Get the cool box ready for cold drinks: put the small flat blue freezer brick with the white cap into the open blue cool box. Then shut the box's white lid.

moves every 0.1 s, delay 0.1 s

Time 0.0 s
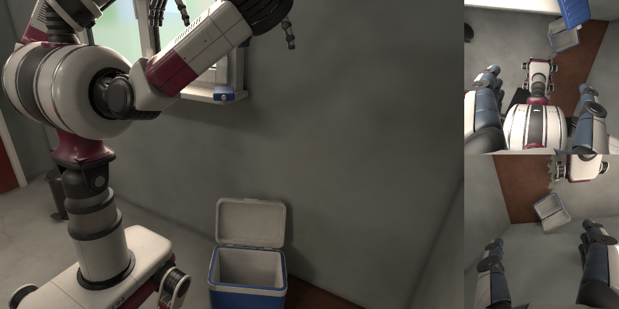C525 R526509455500600500415500552126t500425645i523574647m500574647r477574647e513487385 L446495520500600500585500448126t500576645i523426647m500426647r477426647e375463494

hold
Ri500503499r500503499
Ri500511495r500511495
Ri500517491r500517491
Ri500521487r500521487
Ri500517489r500517489
R500500500i500512492r500512492
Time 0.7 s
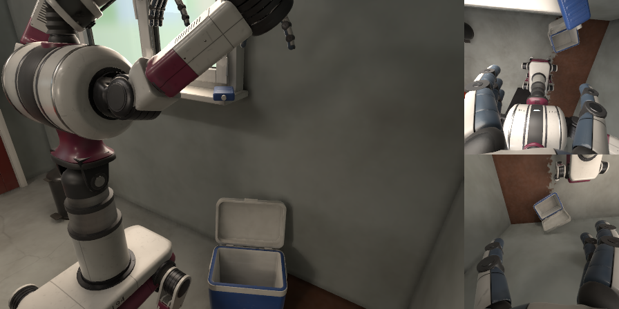C525 R526509455500600500414500552126t500425645i523592637m500574647r477592637e513487385 L446495520500600500585500448126t500576645i523426647m500426647r477426647e375463494

Ri500507494r500507494
Ri500504496r500504496
Rt500501500m500499500
R496504508501498501500t500505500m500495500 L496508498501500499500
R490509521503495502500 L488521495503499498500
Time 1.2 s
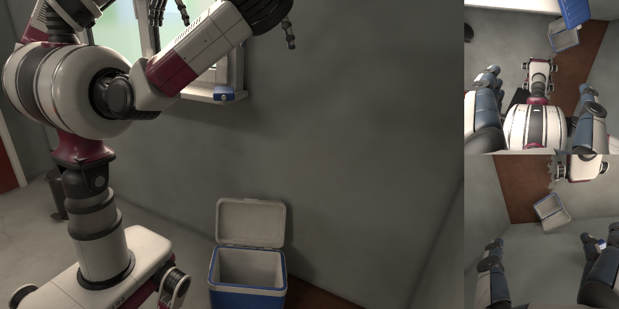C525 R526509455500600500414500552126t500425645i523602629m500573647r477602629e513487385 L446495520500600500586500448126t500576645i523426647m500426647r477426647e375463494

R484514533506492502500t500505500m500496500 L480532492504498498500e462485493
R481516539507491502500t500508502i500499501m500487503r500499501 L476539490504497497500e457489503
R481518541507490501500t500501500i500500501m500499500r500500501 L476542489505497497500e456495514
R481519542508490501500t500508502i500499502m500486502r500499502 L476542489505498497500e459500518
R480519542508490500500t500498499i500501500m500506498r500501500 L476542488505498497500e465500510
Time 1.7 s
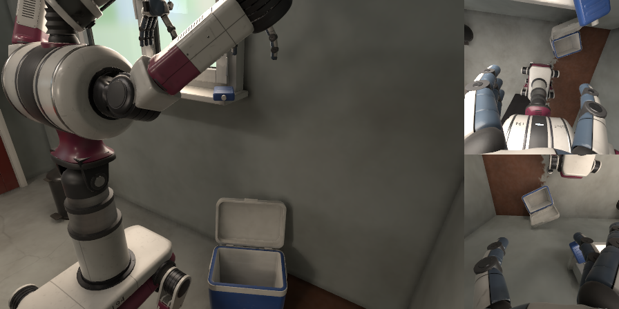C525 R517517473496600509408493538113t500432646i523603629m500563648r477603629e514486393 L435514515505600508588500452126t500576645i523426647m500426647r477426647e356457495

R480519542508491500500 L476542488505498496500e471498499
R480520541508491499500m500509498 L476542488505498496500e474498498
R480520541508491499500 L475542489504498497500e477501505
R481521542508491498500 L477540490504498497500e481504509
R481522542508491498500 L479536491503498497500e486504508
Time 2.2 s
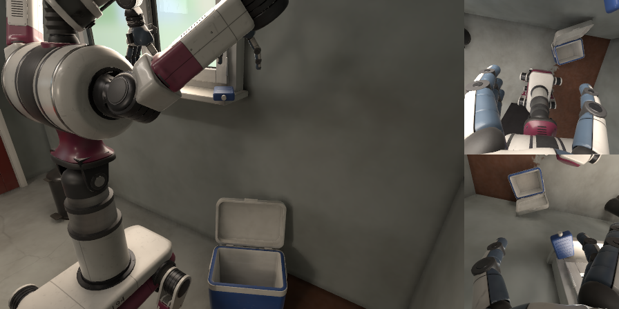C525 R507527496495598521403491521119t500431645i523603629m500568647r477603629e514486404 L423536509511598518589498455126t500576645i523426647m500426647r477426647e341457498

R481523541508491497500 L486524493502499498500e492502505
R481523540508491497500 L494510497e497501502
R482525539508492496500 Le500501501
R484528539507493496500
R486528535506494496500 L500500500
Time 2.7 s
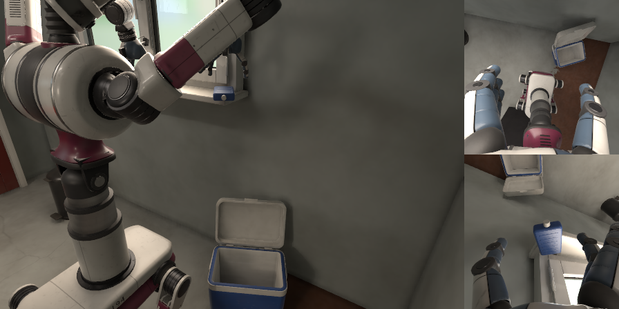C525 R497540517497595532400495505120t500430645i523603629m500568647r477603629e513486419 L418545507513597521590497456126t500576645i523426647m500426647r477426647e337458500

R489528529505495496500
R493521518503497497500
R497510508
hold
hold
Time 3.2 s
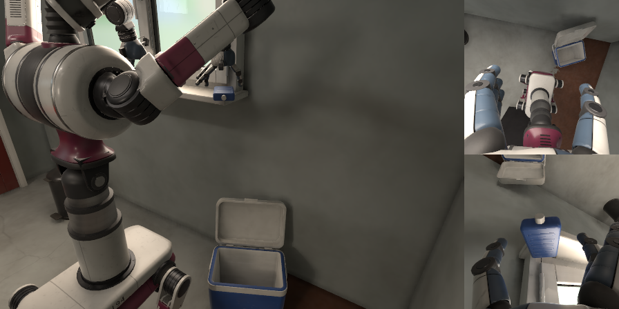C525 R493550528500593536400500499120t500430645i523603629m500568647r477603629e511487429 L418545507513597520590497456126t500576645i523426647m500426647r477426647e337458500

R500511505501499500500t500506500m500495500
R499522510501498500500
R499527512e503512514
R500524511m500497500
R500519507t500500501i500499501m500496501r500499501
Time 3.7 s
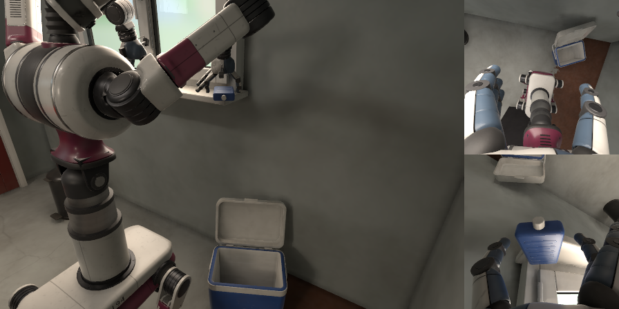C525 R493559531499593537400500497109t500436645i523603629m500563647r477603629e512490433 L418545507513597520590497456126t500576645i523426647m500426647r477426647e337458500

R500514505500500500500t500511502i500497503m500478502r500497503
Rt500502501i500499500m500496501r500499500
R500502501t500513501i500498502m500481500r500498502
Rt500497498i500501499m500511498r500501499
Rt500496498i500504497r500504497
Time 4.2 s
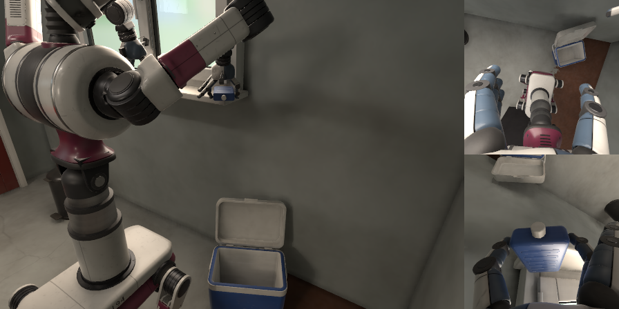C525 R493563533499593537400500497089t500442647i523599632m500549648r477599632e512493436 L418545507513597520590497456126t500576645i523426647m500426647r477426647e337458500

Rt500494498i500503497m500514498r500503497
Rt500500499m500502499
Rt500513500m500490500
Rt500517500
Rt500512500m500489500
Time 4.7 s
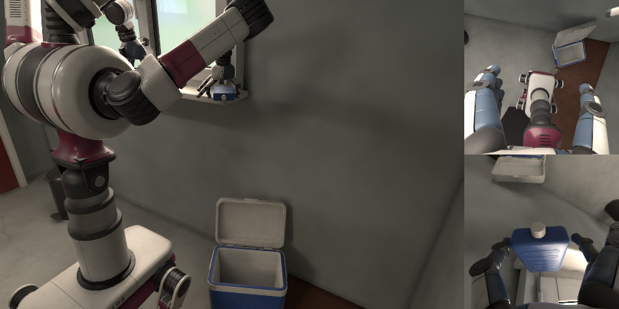C525 R493563533499593537400500497094t500443645i523602629m500555647r477602629e512493436 L418545507513597520590497456126t500576645i523426647m500426647r477426647e337458500

Rt500496500m500499500
Rt500508501i500497503m500475499r500497503
Rt500524499i500494505m500455493r500494505
Rt500536496m500446486
Rt500537496i500494505m500449487r500494505
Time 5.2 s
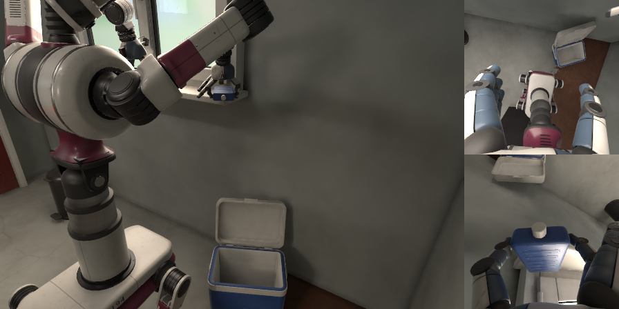C525 R493563533499593537400500497086t500445645i523599632m500549647r477599632e512493436 L418545507513597520590497456126t500576645i523426647m500426647r477426647e337458500

R500495500t500541493i500494505m500446483r500494505
R500487501501499501500t500540493i500493505r500493505
R499479502503499501500i500493505r500493505
R499476502503499501500t500538494
R498472503503498501500i500495503r500495503
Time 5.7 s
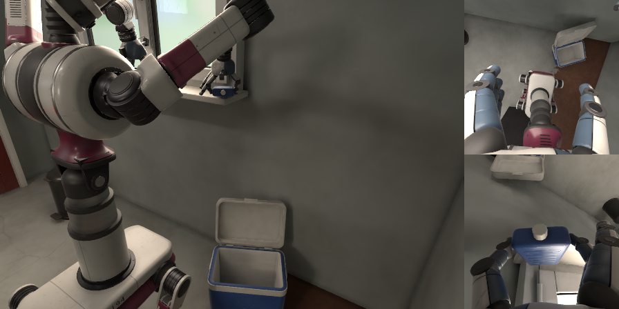C525 R493558534498592539400499496085t500447645i523590639m500549647r477590639e512492435 L418545507513597520590497456126t500576645i523426647m500426647r477426647e337458500

R497469505504497501500
R496465509505496501500e499497498
R495463512506496501500t500538494i500496502r500496502
R494460514506495501500
R493458515506494502500
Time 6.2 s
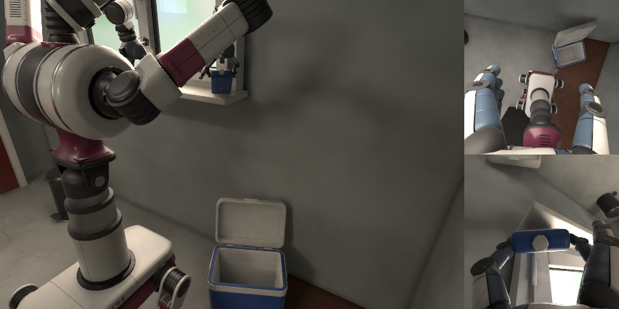C525 R491540538494589545401498489084t500447645i523585642m500549647r477585642e511489434 L418545507513597520590497456126t500576645i523426647m500426647r477426647e337458500

R494465501504494504500t500538494i500497502r500497502
R497478482501496506500
R500489479500498505500
R500495489i500499500r500500499
Ri500501499r500501499
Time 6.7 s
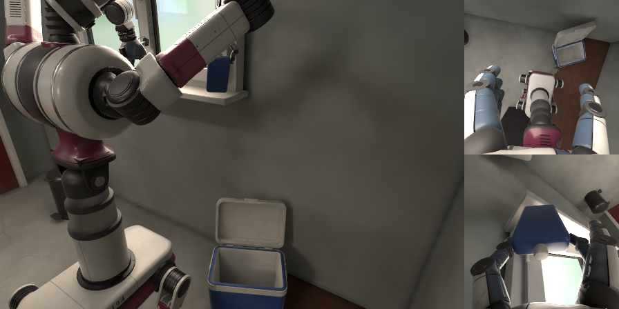C525 R489528535484586548402492482084t500447645i523581644m500549647r477581644e511488430 L418545507513597520590497456126t500576645i523426647m500426647r477426647e337458500

L499500501
Ri500499500r500497501
hold
R500498499
R500493491500500503500i500497501r500498501
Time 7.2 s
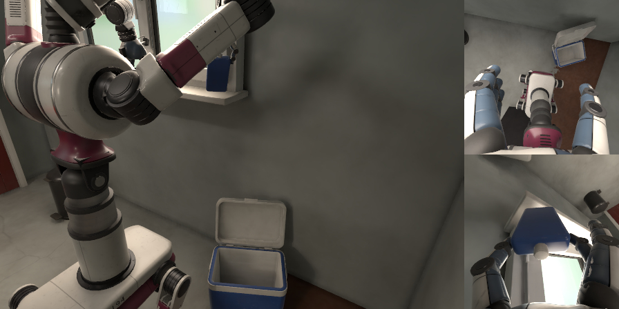C525 R489528535484587547402492482085t500447645i523580644m500549647r477579645e511488430 L418545507513597520590497456126t500576645i523426647m500426647r477426647e337458500

R500485478499499507500
R499488463497498509500e513507473
R496499453495499507500e515510467
R495511451494500505500
R494520452494501504500
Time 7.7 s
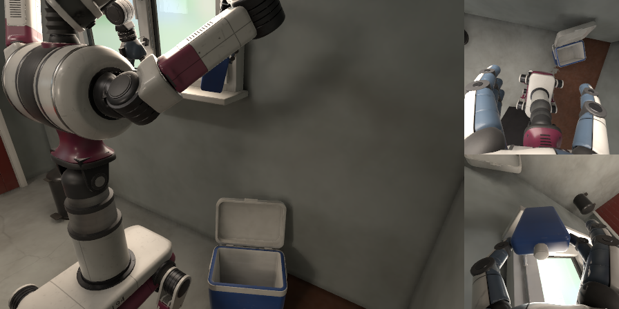C525 R487525519474587543404480482085t500446645i523578645m500549647r477578645e516490419 L418545507513597520590497456126t500576645i523426647m500426647r477426647e337458500

R495529457493502503500
R496537464493503503500
R500545475494503502500
R503550487495503502500
R506552495496504502500e510520498
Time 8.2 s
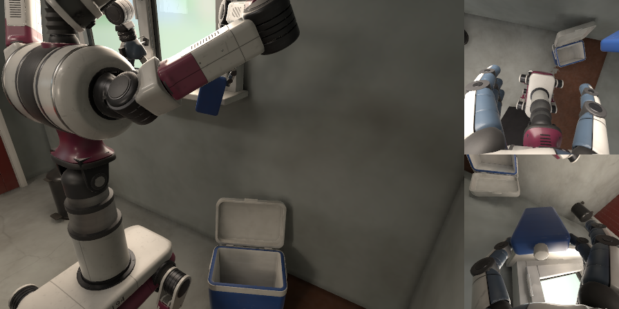C525 R486544501472589535404474489085t500446645i523578645m500549647r477577645e522498404 L418545507513597520590497456126t500576645i523426647m500426647r477426647e337458500

R509552501498504501500
R511551503499504500500
R513550504499504500500
R515550505500504500500
R516550505501504500500
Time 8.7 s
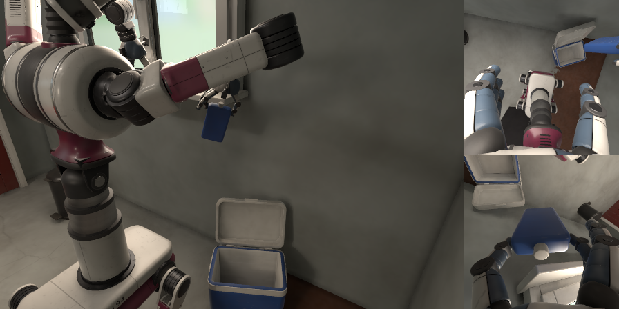C525 R491572502473590534404473497085t500446645i523578645m500549647r477577645e526507405 L418545507513597520590497456126t500576645i523426647m500426647r477426647e337458500

R517550504501504500500e506519507
R518549503501504500500e506521507
R518549503501504500500e505520509
R519549502501504500500e505521508
R518549501501504500500
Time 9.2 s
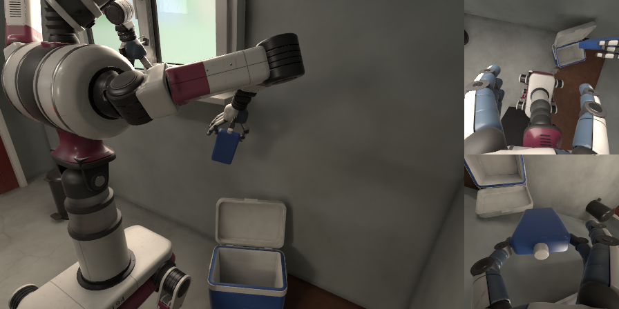C525 R500600504475590536404472503085t500446645i523578645m500549647r477577645e529516410 L418545507513597520590497456126t500576645i523426647m500426647r477426647e337458500

R519549501502504500500
R519549502502504500500
R519549501501504500500
R518550500501504500500
R518550500502503499500e501531510
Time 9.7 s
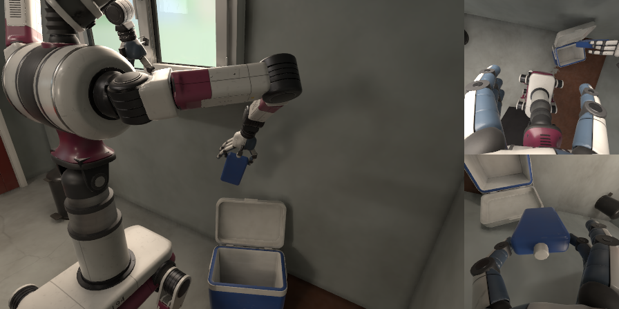C525 R510627504477589538405471510085t500446645i523578645m500549647r477577645e531528416 L418545507513597520590497456126t500576645i523426647m500426647r477426647e337458500

R517550500502503499500
R516550500502503500500
R515550501502503500500
R513551500
R510548500501502499500
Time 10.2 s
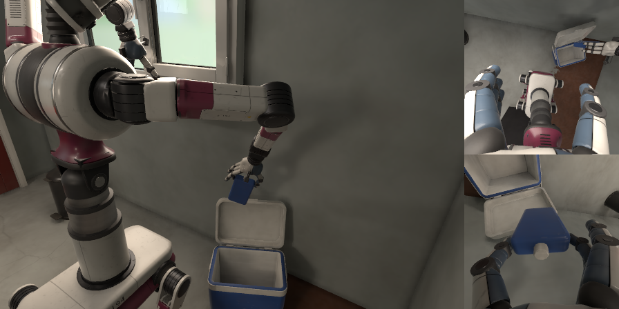C525 R518654504479589541405471514085t500446645i523578645m500549647r477577645e530546422 L418545507513597520590497456126t500576645i523426647m500426647r477426647e336459500

R506543500
R504528500
R502511500501501500500
R501500501
hold
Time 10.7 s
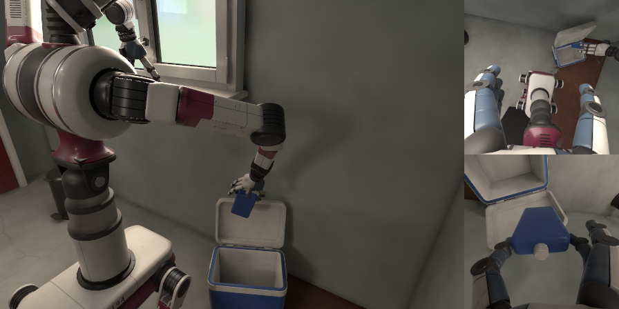C525 R520670504480588542405471515085t500446645i523578645m500549647r477577645e527560425 L418545507513597520590497456126t500576645i523426647m500426647r477426647e336459500

hold
hold
hold
R500498501
hold
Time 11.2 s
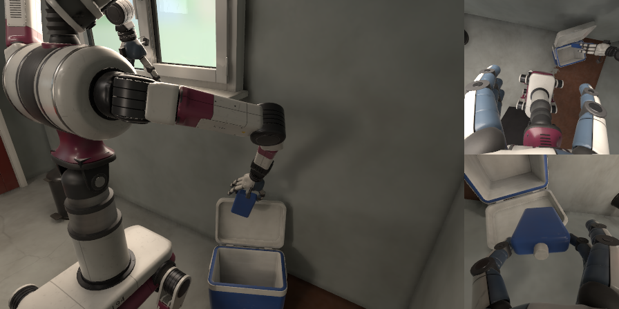C525 R520670504480588542405471515085t500446645i523578645m500549647r477577645e527560425 L418545507513597520590497456126t500576645i523426647m500426647r477426647e337459500

hold
hold
L500501500
R499503499 L500504500e502503503
R499510499e502506503 L500510501500499501500e503510508
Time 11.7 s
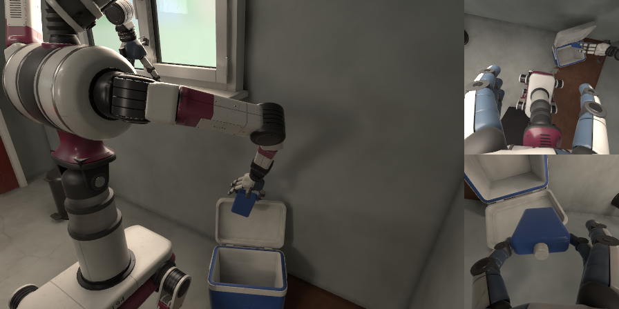C525 R520670505480588542405471515085t500446645i523578645m500549647r477577645e527560426 L418545507513597520590497456126t500576645i523426647m500426647r477426647e337459500

R499517499e504510506 L501516501e502519514
R500521499499500501500e506514507 L502522503499500501500e503526519
R500524499e507517507 L503532506497500502500e508528522
R499529498e507521508 L506543510495500503500e516530526
R499528498e508521508 L507544511494500503500e519531527
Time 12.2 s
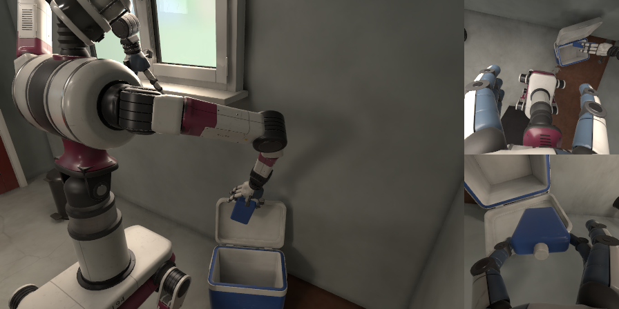C525 R520681504479589541406471516085t500446645i523578645m500549647r477577645e529567429 L419558509510598518590498457126t500576645i523426647m500426647r477426647e339469508

R500524499e509518507 L506540511494500503500e516530526
R500520500500500500500e509516507 L505537509494500503500e515529525
R499520499e509515508 L505535508495500503500e515530525
R500521499499500501500e510515509 L506538509495500504500e516531527
R500522499e510516509 L506541510494500504500e518534529
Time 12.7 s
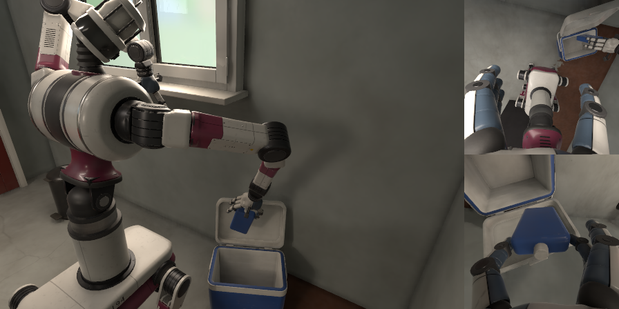C525 R519695503479589541406471516085t500446645i523578645m500549647r477577645e533576434 L422579514504600507590499457126t500576645i523426647m500426647r477426647e349485522

R500520499e511514510 L505539509493500504500e516534529
R499520500e511513512 L505539509493500504500e516535530
R499520500e510513513 L505541509493500504500e517536530
R499520500e510513514 L505543508493500504500e518537530
R500519500e510512516 L504541507493500504500e517538530
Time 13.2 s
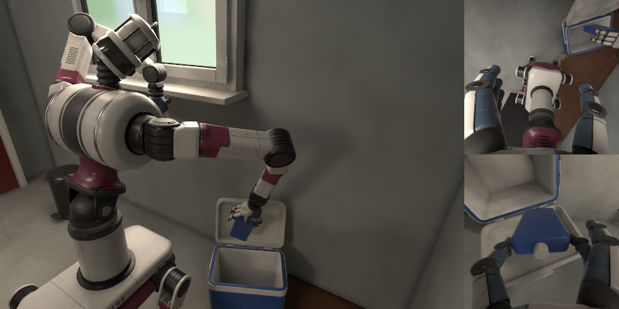C525 R519706503479589540406470516085t500446645i523578645m500549647r477577645e538584440 L425601519497600494590501457126t500576645i523426647m500426647r477426647e358503538

R500519500e509511519 L503542506493500504500e517539530
R500519501e508511521 L503542506493500504500e517540529
R500518501501499500500e507511522 L503542505493500504500e517540529
R501516502e506509522 L502538504494500504500e516538527
R501514502501500500500e505508522 L502535503494500504500e514536524
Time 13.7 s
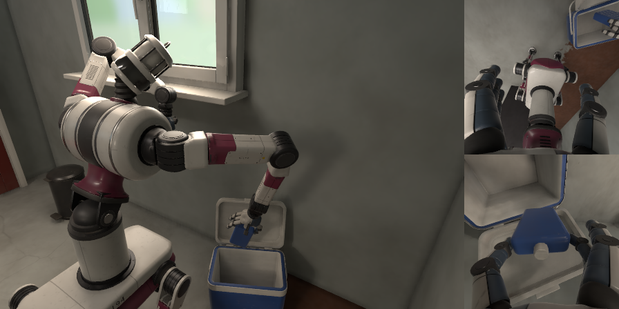C525 R519717503479589540406470515085t500446645i523578645m500549647r477577645e543590451 L427623522489598481590502457126t500576645i523426647m500426647r477426647e367524553

R501512502e505507523 L501530502495500503500e511533521
R501509502501500499500e504504522 L501523502496500502500e506529518
R502503503502500499500e501501518 L500513501497500501500e503518511
R501498503e499498510 Le502507504
Re498499504
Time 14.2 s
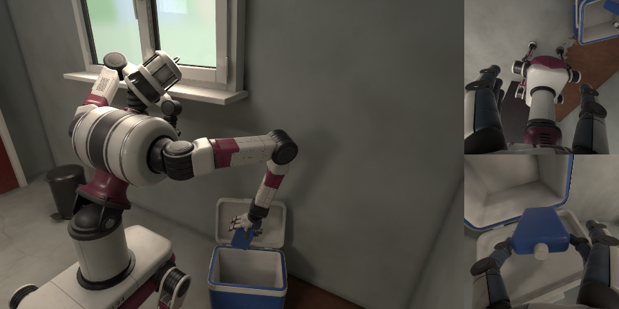C525 R521721505480588542405471515085t500446645i523578645m500549647r477577645e544593463 L427635523485595474590503457126t500576645i523426647m500426647r477426647e372540563

R499500499e499502501
Re501502498
hold
R499500499500500500500
R496510495494500500500
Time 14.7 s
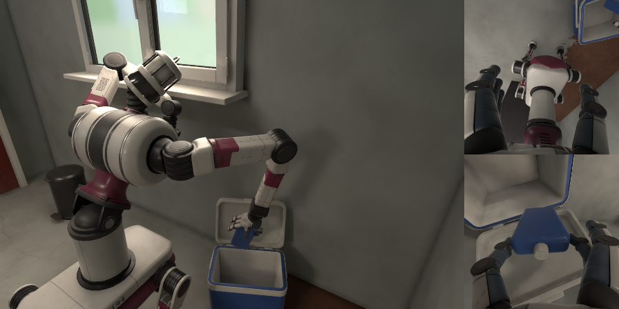C525 R520721505480588542405471515085t500446645i523578645m500549647r477577645e544593464 L427635522485595474590503457126t500576645i523426647m500426647r477426647e372540563

R492523490487499500500 L500501500
R490534488484499500500
R490541489483500498500
R491546490485501496500
R491548491487501495500
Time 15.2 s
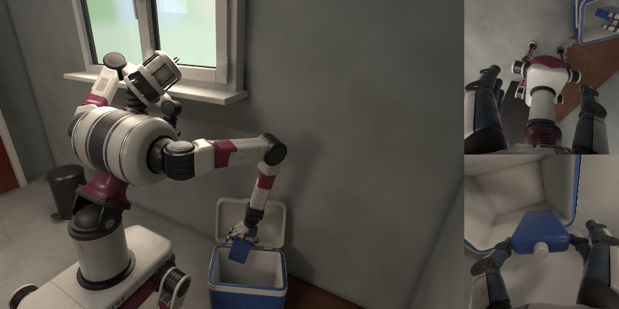C525 R516738500481596520405477521085t500446645i523578645m500549647r477577645e538601477 L427635522485595474590503457126t500576645i523426647m500426647r477426647e372540563

R493549493490501494500
R495549495492501493500
R496550496494501493500
R497550498496501492500
R498550499497501491500
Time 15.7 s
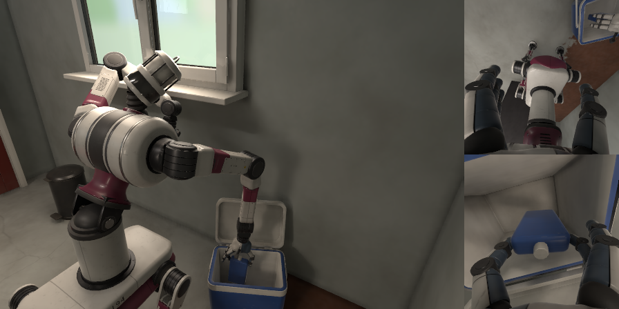C525 R513765496492600504404491526085t500446645i523578645m500549647r477577645e521624490 L427635522485595474590503457126t500576645i523426647m500426647r477426647e372540563

R498549500499501490500
R499544500500501491500
R499537502501501492500
R500529502501501493500
R499524501501500495500
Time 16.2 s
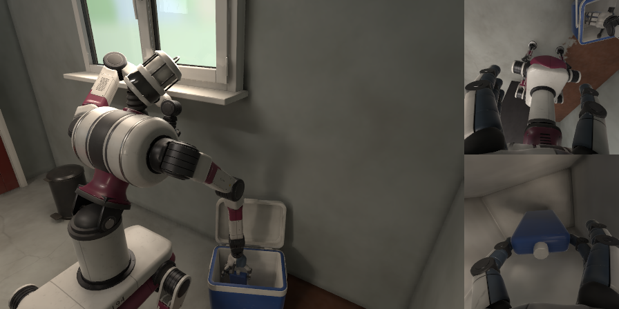C525 R512788496506600502404506528085t500446645i523578645m500549647r477577645e501650487 L427635522485595474590503457126t500576645i523426647m500426647r477426647e372540563

R501519501501500496500
R502514500501500497500
R502507500
hold
hold
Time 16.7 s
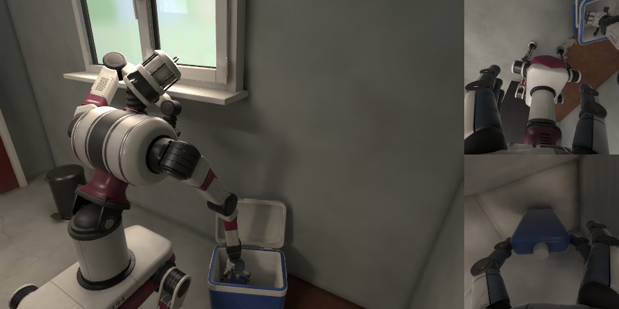C525 R512795497511599504404509528085t500446645i523578645m500549647r477577645e494661477 L427635522485595474590502457126t500576645i523426647m500426647r477426647e372540563

hold
hold
R501504498499500499500t500536495m500450487
Rt500525500m500465497r500499500
Rt500501504i500498501m500490504r500498501
Rt500489503i500497502m500512504r500497501
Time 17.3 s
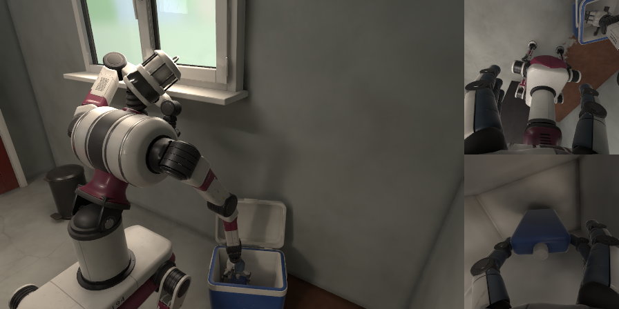C525 R513795497511599504404510528086t500446645i523578645m500549647r477577645e494661476 L427635522485595474590502457126t500576645i523426647m500426647r477426647e372540563

Rt500481499m500522500
Rt500484498i500498501
Rm500515496
Rt500494498i500499500m500508498
hold
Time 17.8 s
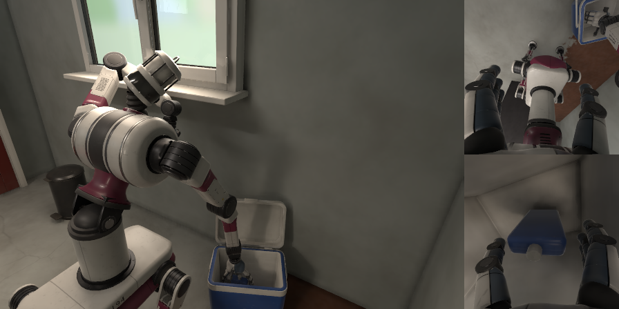C525 R513796496512599503405510528126t500426645i523574647m500570647r477574646e493662476 L427635522485595474590502457126t500576645i523426647m500426647r477426647e372540563

R500494503t500506500i500493500m500494500r500493501
R501479507500502500500t500512500i500488500m500488500r500487500
R504463509501505500500t500512500i500489500
R508452508503508500500t500510499i500490499m500490499r500490499
R508447507505510500500t500507499i500490499m500490499r500489499
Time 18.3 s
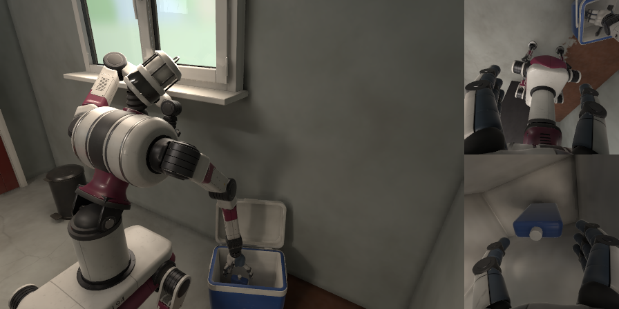C525 R514786499512599505406510533108t500436645i523562647m500562647r477562647e494652489 L427635522485595474590503456126t500576645i523426647m500426647r477426647e372540563

R508447507508512501500t500505500i500489500m500489500r500488500e504450534
R507449506511513502500t500505500i500488500m500489500r500488500
R506452505512514503500t500507500i500495500m500495500r500494500
R505456505512514504500t500508500i500495500m500495500r500495500
R505459505513513505500t500509500i500497500
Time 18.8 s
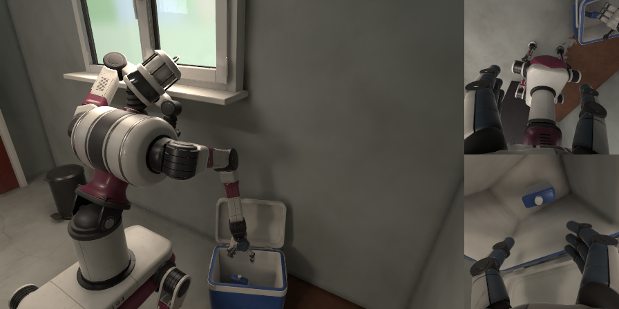C525 R518759503512597520416500554086t500444645i523548647m500548647r477548646e496627506 L427635522485595474590503457126t500576645i523426647m500426647r477426647e372540563

R504461505513513506500t500503500i500496500m500496500r500496500
R504462506512513507500t500499500i500498500m500499500r500499500
R504463507512513508500t500503500
R504464507511514508500t500511500i500494500m500494500r500495500
R504464507511514509500t500503499i500501500m500501500r500501500
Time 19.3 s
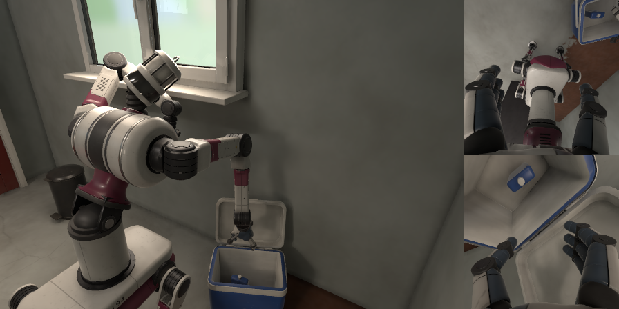C525 R520738506509592538433478570078t500449645i523545647m500545647r477545646e509609505 L427635522485595474590502457126t500576645i523426647m500426647r477426647e372540563

R505465508510514509500t500502499i500501500m500501500
R505466510509514510500t500498500
R505466512507514511500t500499500e527467478
R505466513506514511500e525467476
R506467515506514511500e521468476
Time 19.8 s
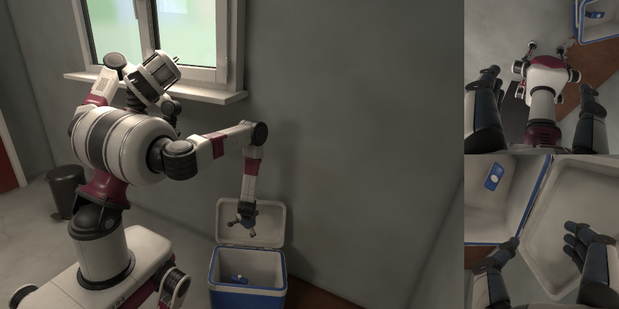C525 R523719512506587550459457580075t500453645i523545647m500545647r477545646e522592497 L427635522485595474590502457126t500576645i523426647m500426647r477426647e372540563

R506468517505514511500
R505470520504514511500
R506473525503515511500
R506476532502516511500
R506482538501515509500
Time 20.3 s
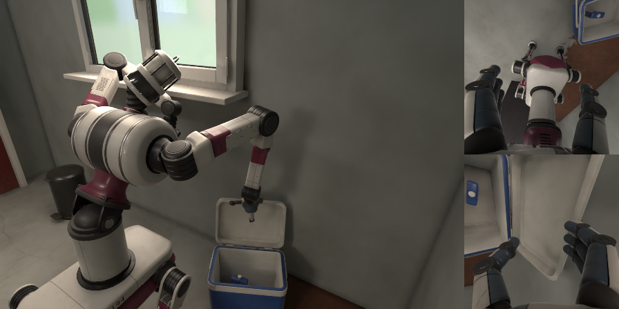C525 R526703523503583555491445583075t500453645i523545647m500545647r477545646e530577486 L427635522485595474590502457126t500576645i523426647m500426647r477426647e372540563

R505491541500512506500
R502499536500508503500
R501501520
R500500505500501500500
R500500500
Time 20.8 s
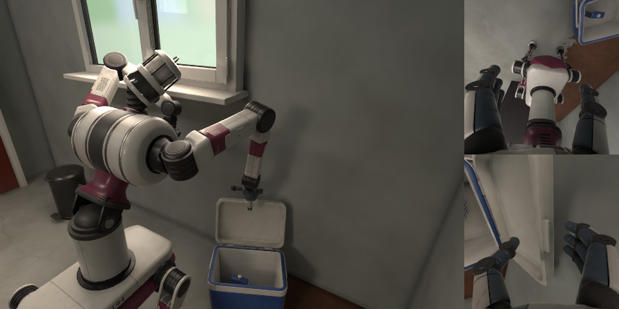C525 R528700538505584554508445583075t500453645i523545647m500545647r477545646e527574489 L427635522485595474590503456126t500576645i523426647m500426647r477426647e372540563

L500500500
hold
hold
hold
R501500499
hold
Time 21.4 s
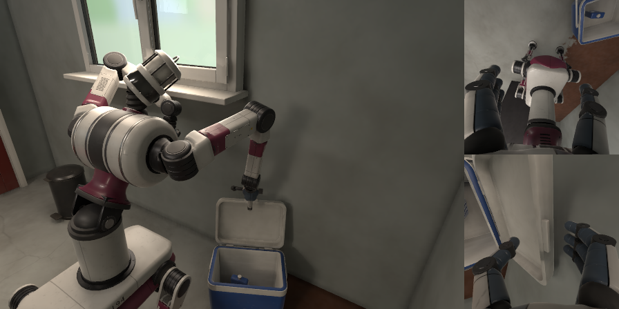C525 R528700538506584554508445583075t500453645i523545647m500545647r477545646e527574489 L427635522485595474590502457126t500576645i523426647m500426647r477426647e372540563

hold
hold
R500511500
R501521500
R501523500
R500516499
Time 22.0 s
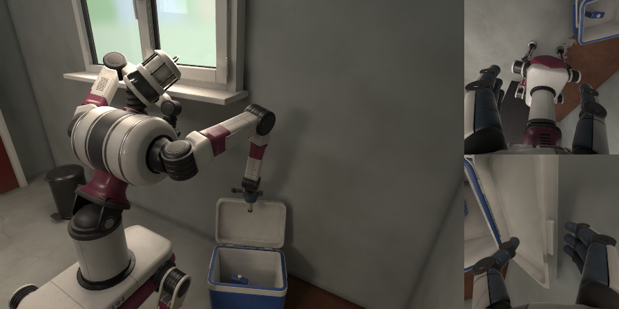C525 R528705538506584554508445583075t500453645i523545647m500545647r477545646e527578490 L427635522485595474590502457126t500576645i523426647m500426647r477426647e372540563

R499505491
R498498482
R498493471
R496492460
R495493453
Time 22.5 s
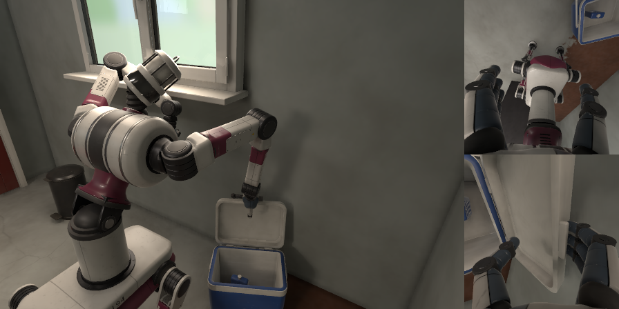C525 R527707531506584554508445583076t500453645i523546647m500546647r477546646e529580488 L427635522485595474590502457126t500576645i523426647m500426647r477426647e372540563

R495496450
R495499449r500499500
R495503449501500500500
R495510450503500500500
R496517452507500499500
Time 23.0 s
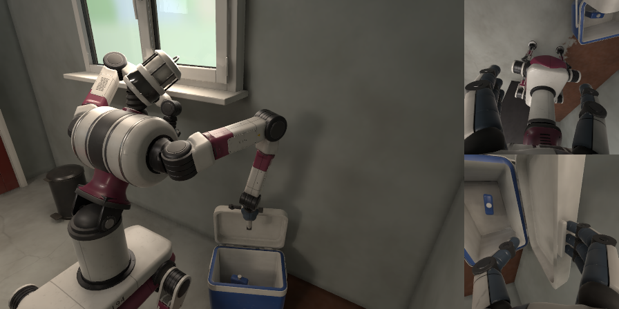C525 R525705505506583555508445583076t500453645i523546647m500546647r477546646e537579477 L427635522485595474590502457126t500576645i523426647m500426647r477426647e372540563

R496522456512500499500
R496526459517500499500
R497531461519500498500
R497535463518500498500
R497540467514500499500m500499500
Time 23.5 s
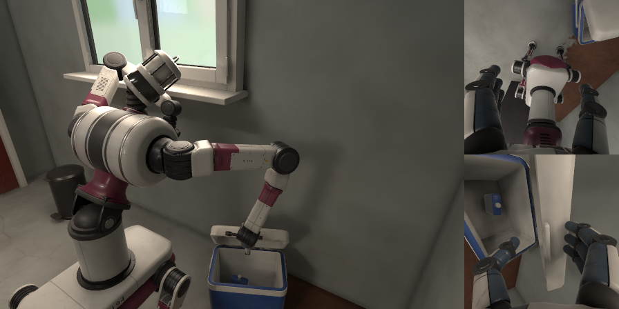C525 R522717482507568573507427568076t500453645i523546646m500546647r477545646e546604456 L427635522485595474590502457126t500576645i523426647m500426647r477426647e372540563

R498544472508500499500
R498548479503500499500
R499550486i500498501r500499501
R499549490i500498501m500498501
R499545492
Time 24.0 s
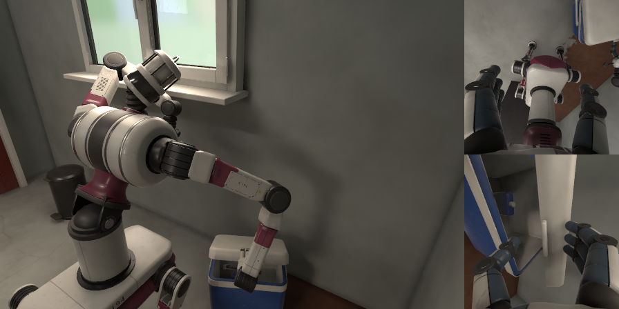C525 R521739467508555583505417555075t500453645i523546646m500546646r477545646e538635445 L427635522485595474590502457126t500576645i523426647m500426647r477426647e372540563

R499538494
R500531497r500503500
R500525499i500503500m500503500r500504500
R500519501i500504500r500505500
R500513504i500504500m500504500
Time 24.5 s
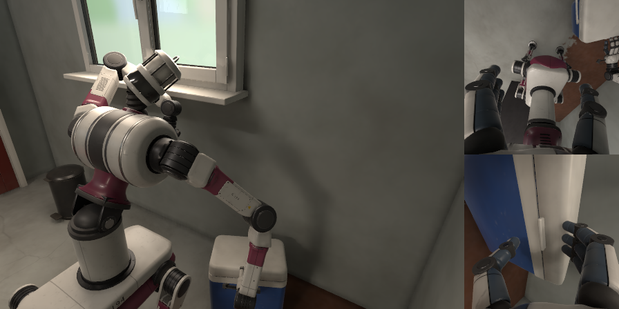C525 R521757461508556583505417555073t500453645i523543647m500543647r477544647e526651441 L427635522485595474590502457126t500576645i523426647m500426647r477426647e372540563

Rr500503501
hold
Rr500501501
hold
R500505507498500501500r500500501
R500507503
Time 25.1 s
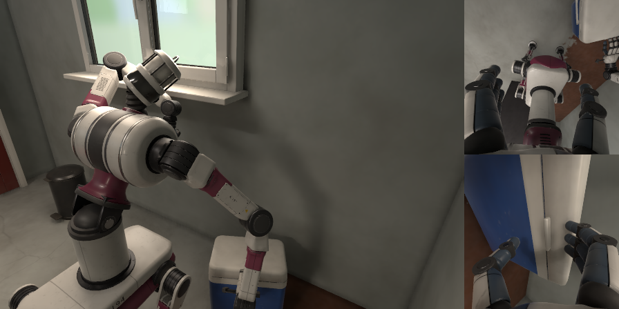C525 R521759460509555583505417555076t500453645i523546646m500546646r477547646e524653440 L427635522485595474590502457126t500576645i523426647m500426647r477426647e372540563

R499508500r500499501
R499506497i500502501
R499506496r500503500
R499507491i500500499m500499500r500501499
R499507491i500499499m500499500r500500499
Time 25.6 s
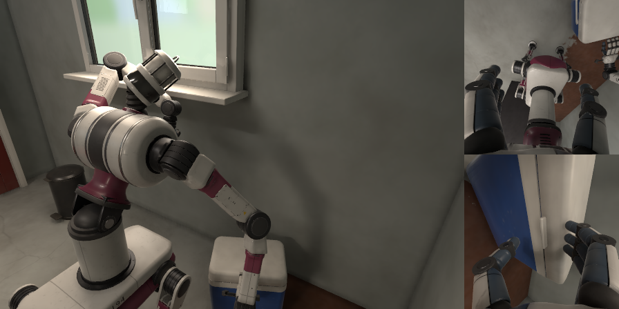C525 R520762457508556582505417556076t500453645i523547647m500546647r477546647e522655438 L427635522485595474590502457126t500576645i523426647m500426647r477426647e372540563

R499507490
R499506489
R499505489
R499503489
R499502488
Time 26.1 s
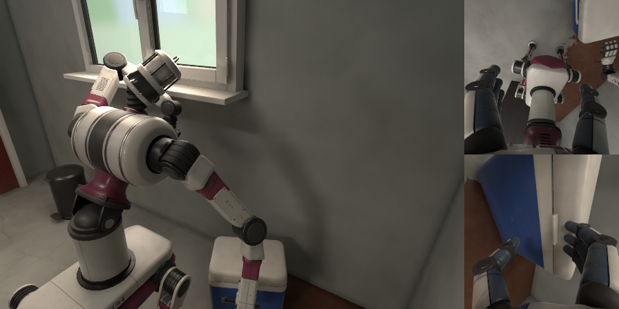C525 R520765451508556582506417556075t500453645i523546646m500546647r477545646e518659434 L427635522485595474590502457126t500576645i523426647m500426647r477426647e372540563

R500501491
hold
hold
hold
hold
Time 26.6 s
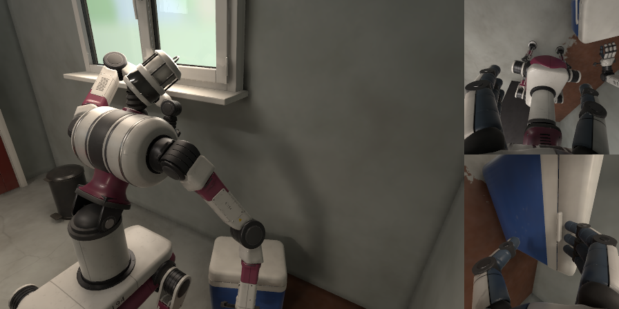C525 R519766448508557582506418556075t500453645i523546646m500546647r477545646e517660432 L427635522485595474590502457126t500576645i523426647m500426647r477426647e372540563

hold
R499500501
hold
hold
hold
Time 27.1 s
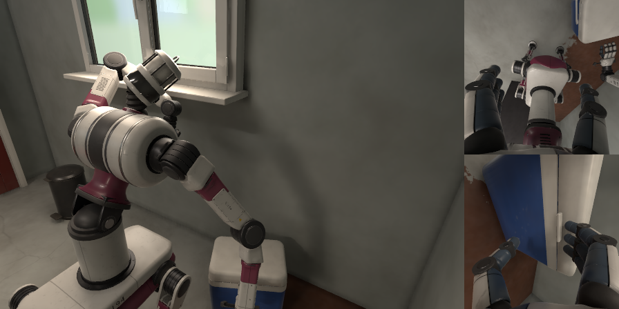C525 R519766448508557582506418556075t500453645i523546646m500546647r477545646e517660432 L427635522485595474590502457126t500576645i523426647m500426647r477426647e372540563

hold
hold
hold
hold
R500483496499500500500t500492500i500508500m500508500r500508500e519484502
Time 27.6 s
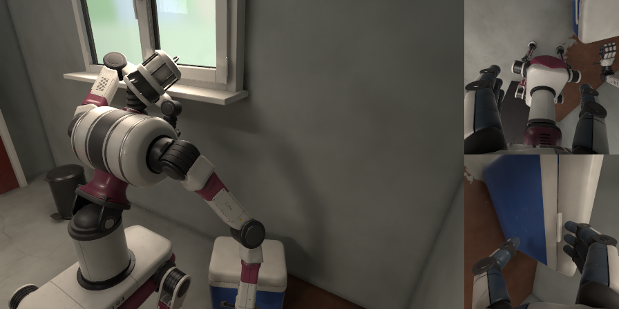C525 R519766448508557582506418556075t500453645i523546646m500546647r477545646e517660432 L427635522485595474590503457126t500576645i523426647m500426647r477426647e372540563

R500465493497500500500t500484500i500516500m500516500r500516500
R500452494495500501500t500483500i500516500m500516500r500516500
R500447496493499501500r500511500
R500444498491499501500
R500445500490499501500
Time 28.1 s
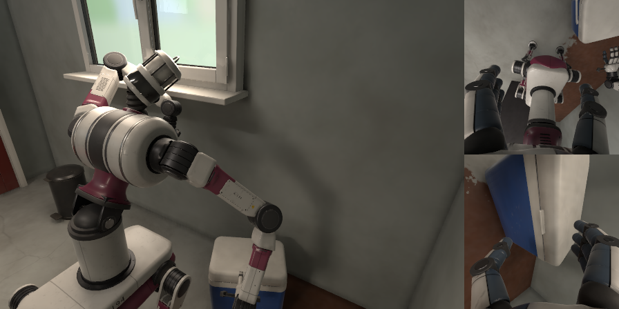C525 R519748446508563577506422563106t500438645i523561647m500561647r477561647e533643436 L427635522485595474590503457126t500576645i523426647m500426647r477426647e372540563

R499449501491499502500t500499500
R499456501492500502500
R500473501
hold
R500499500
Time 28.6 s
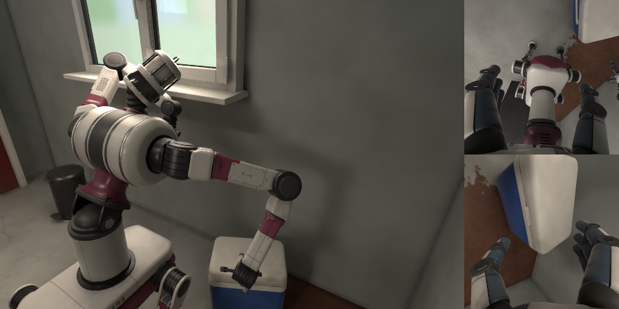C525 R519725446507574567507433574109t500436645i523562646m500562647r477563647e546617441 L427635522485595474590503456126t500576645i523426647m500426647r477426647e372540563

hold
hold
hold
hold
hold
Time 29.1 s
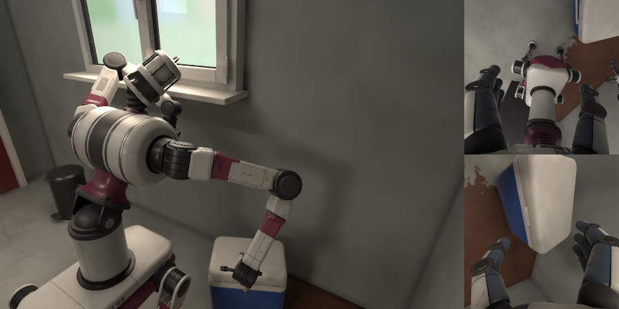C525 R519724446507574567507433573109t500435645i523562646m500562647r477563647e546617441 L427635522485595474590503457126t500576645i523426647m500426647r477426647e372540563

hold
hold
hold
hold
hold
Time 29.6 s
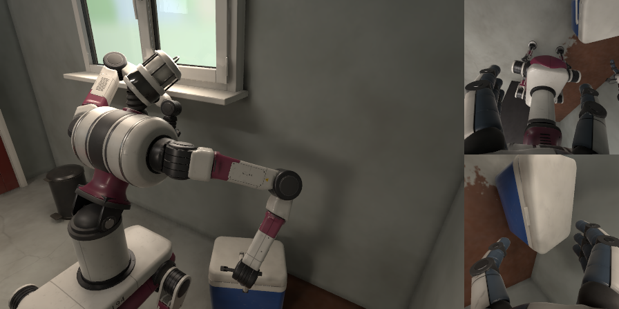C525 R519724446507574567507432573109t500435645i523562646m500562647r477563647e546617441 L427635522485595474590502457126t500576645i523426647m500426647r477426647e372540563

done
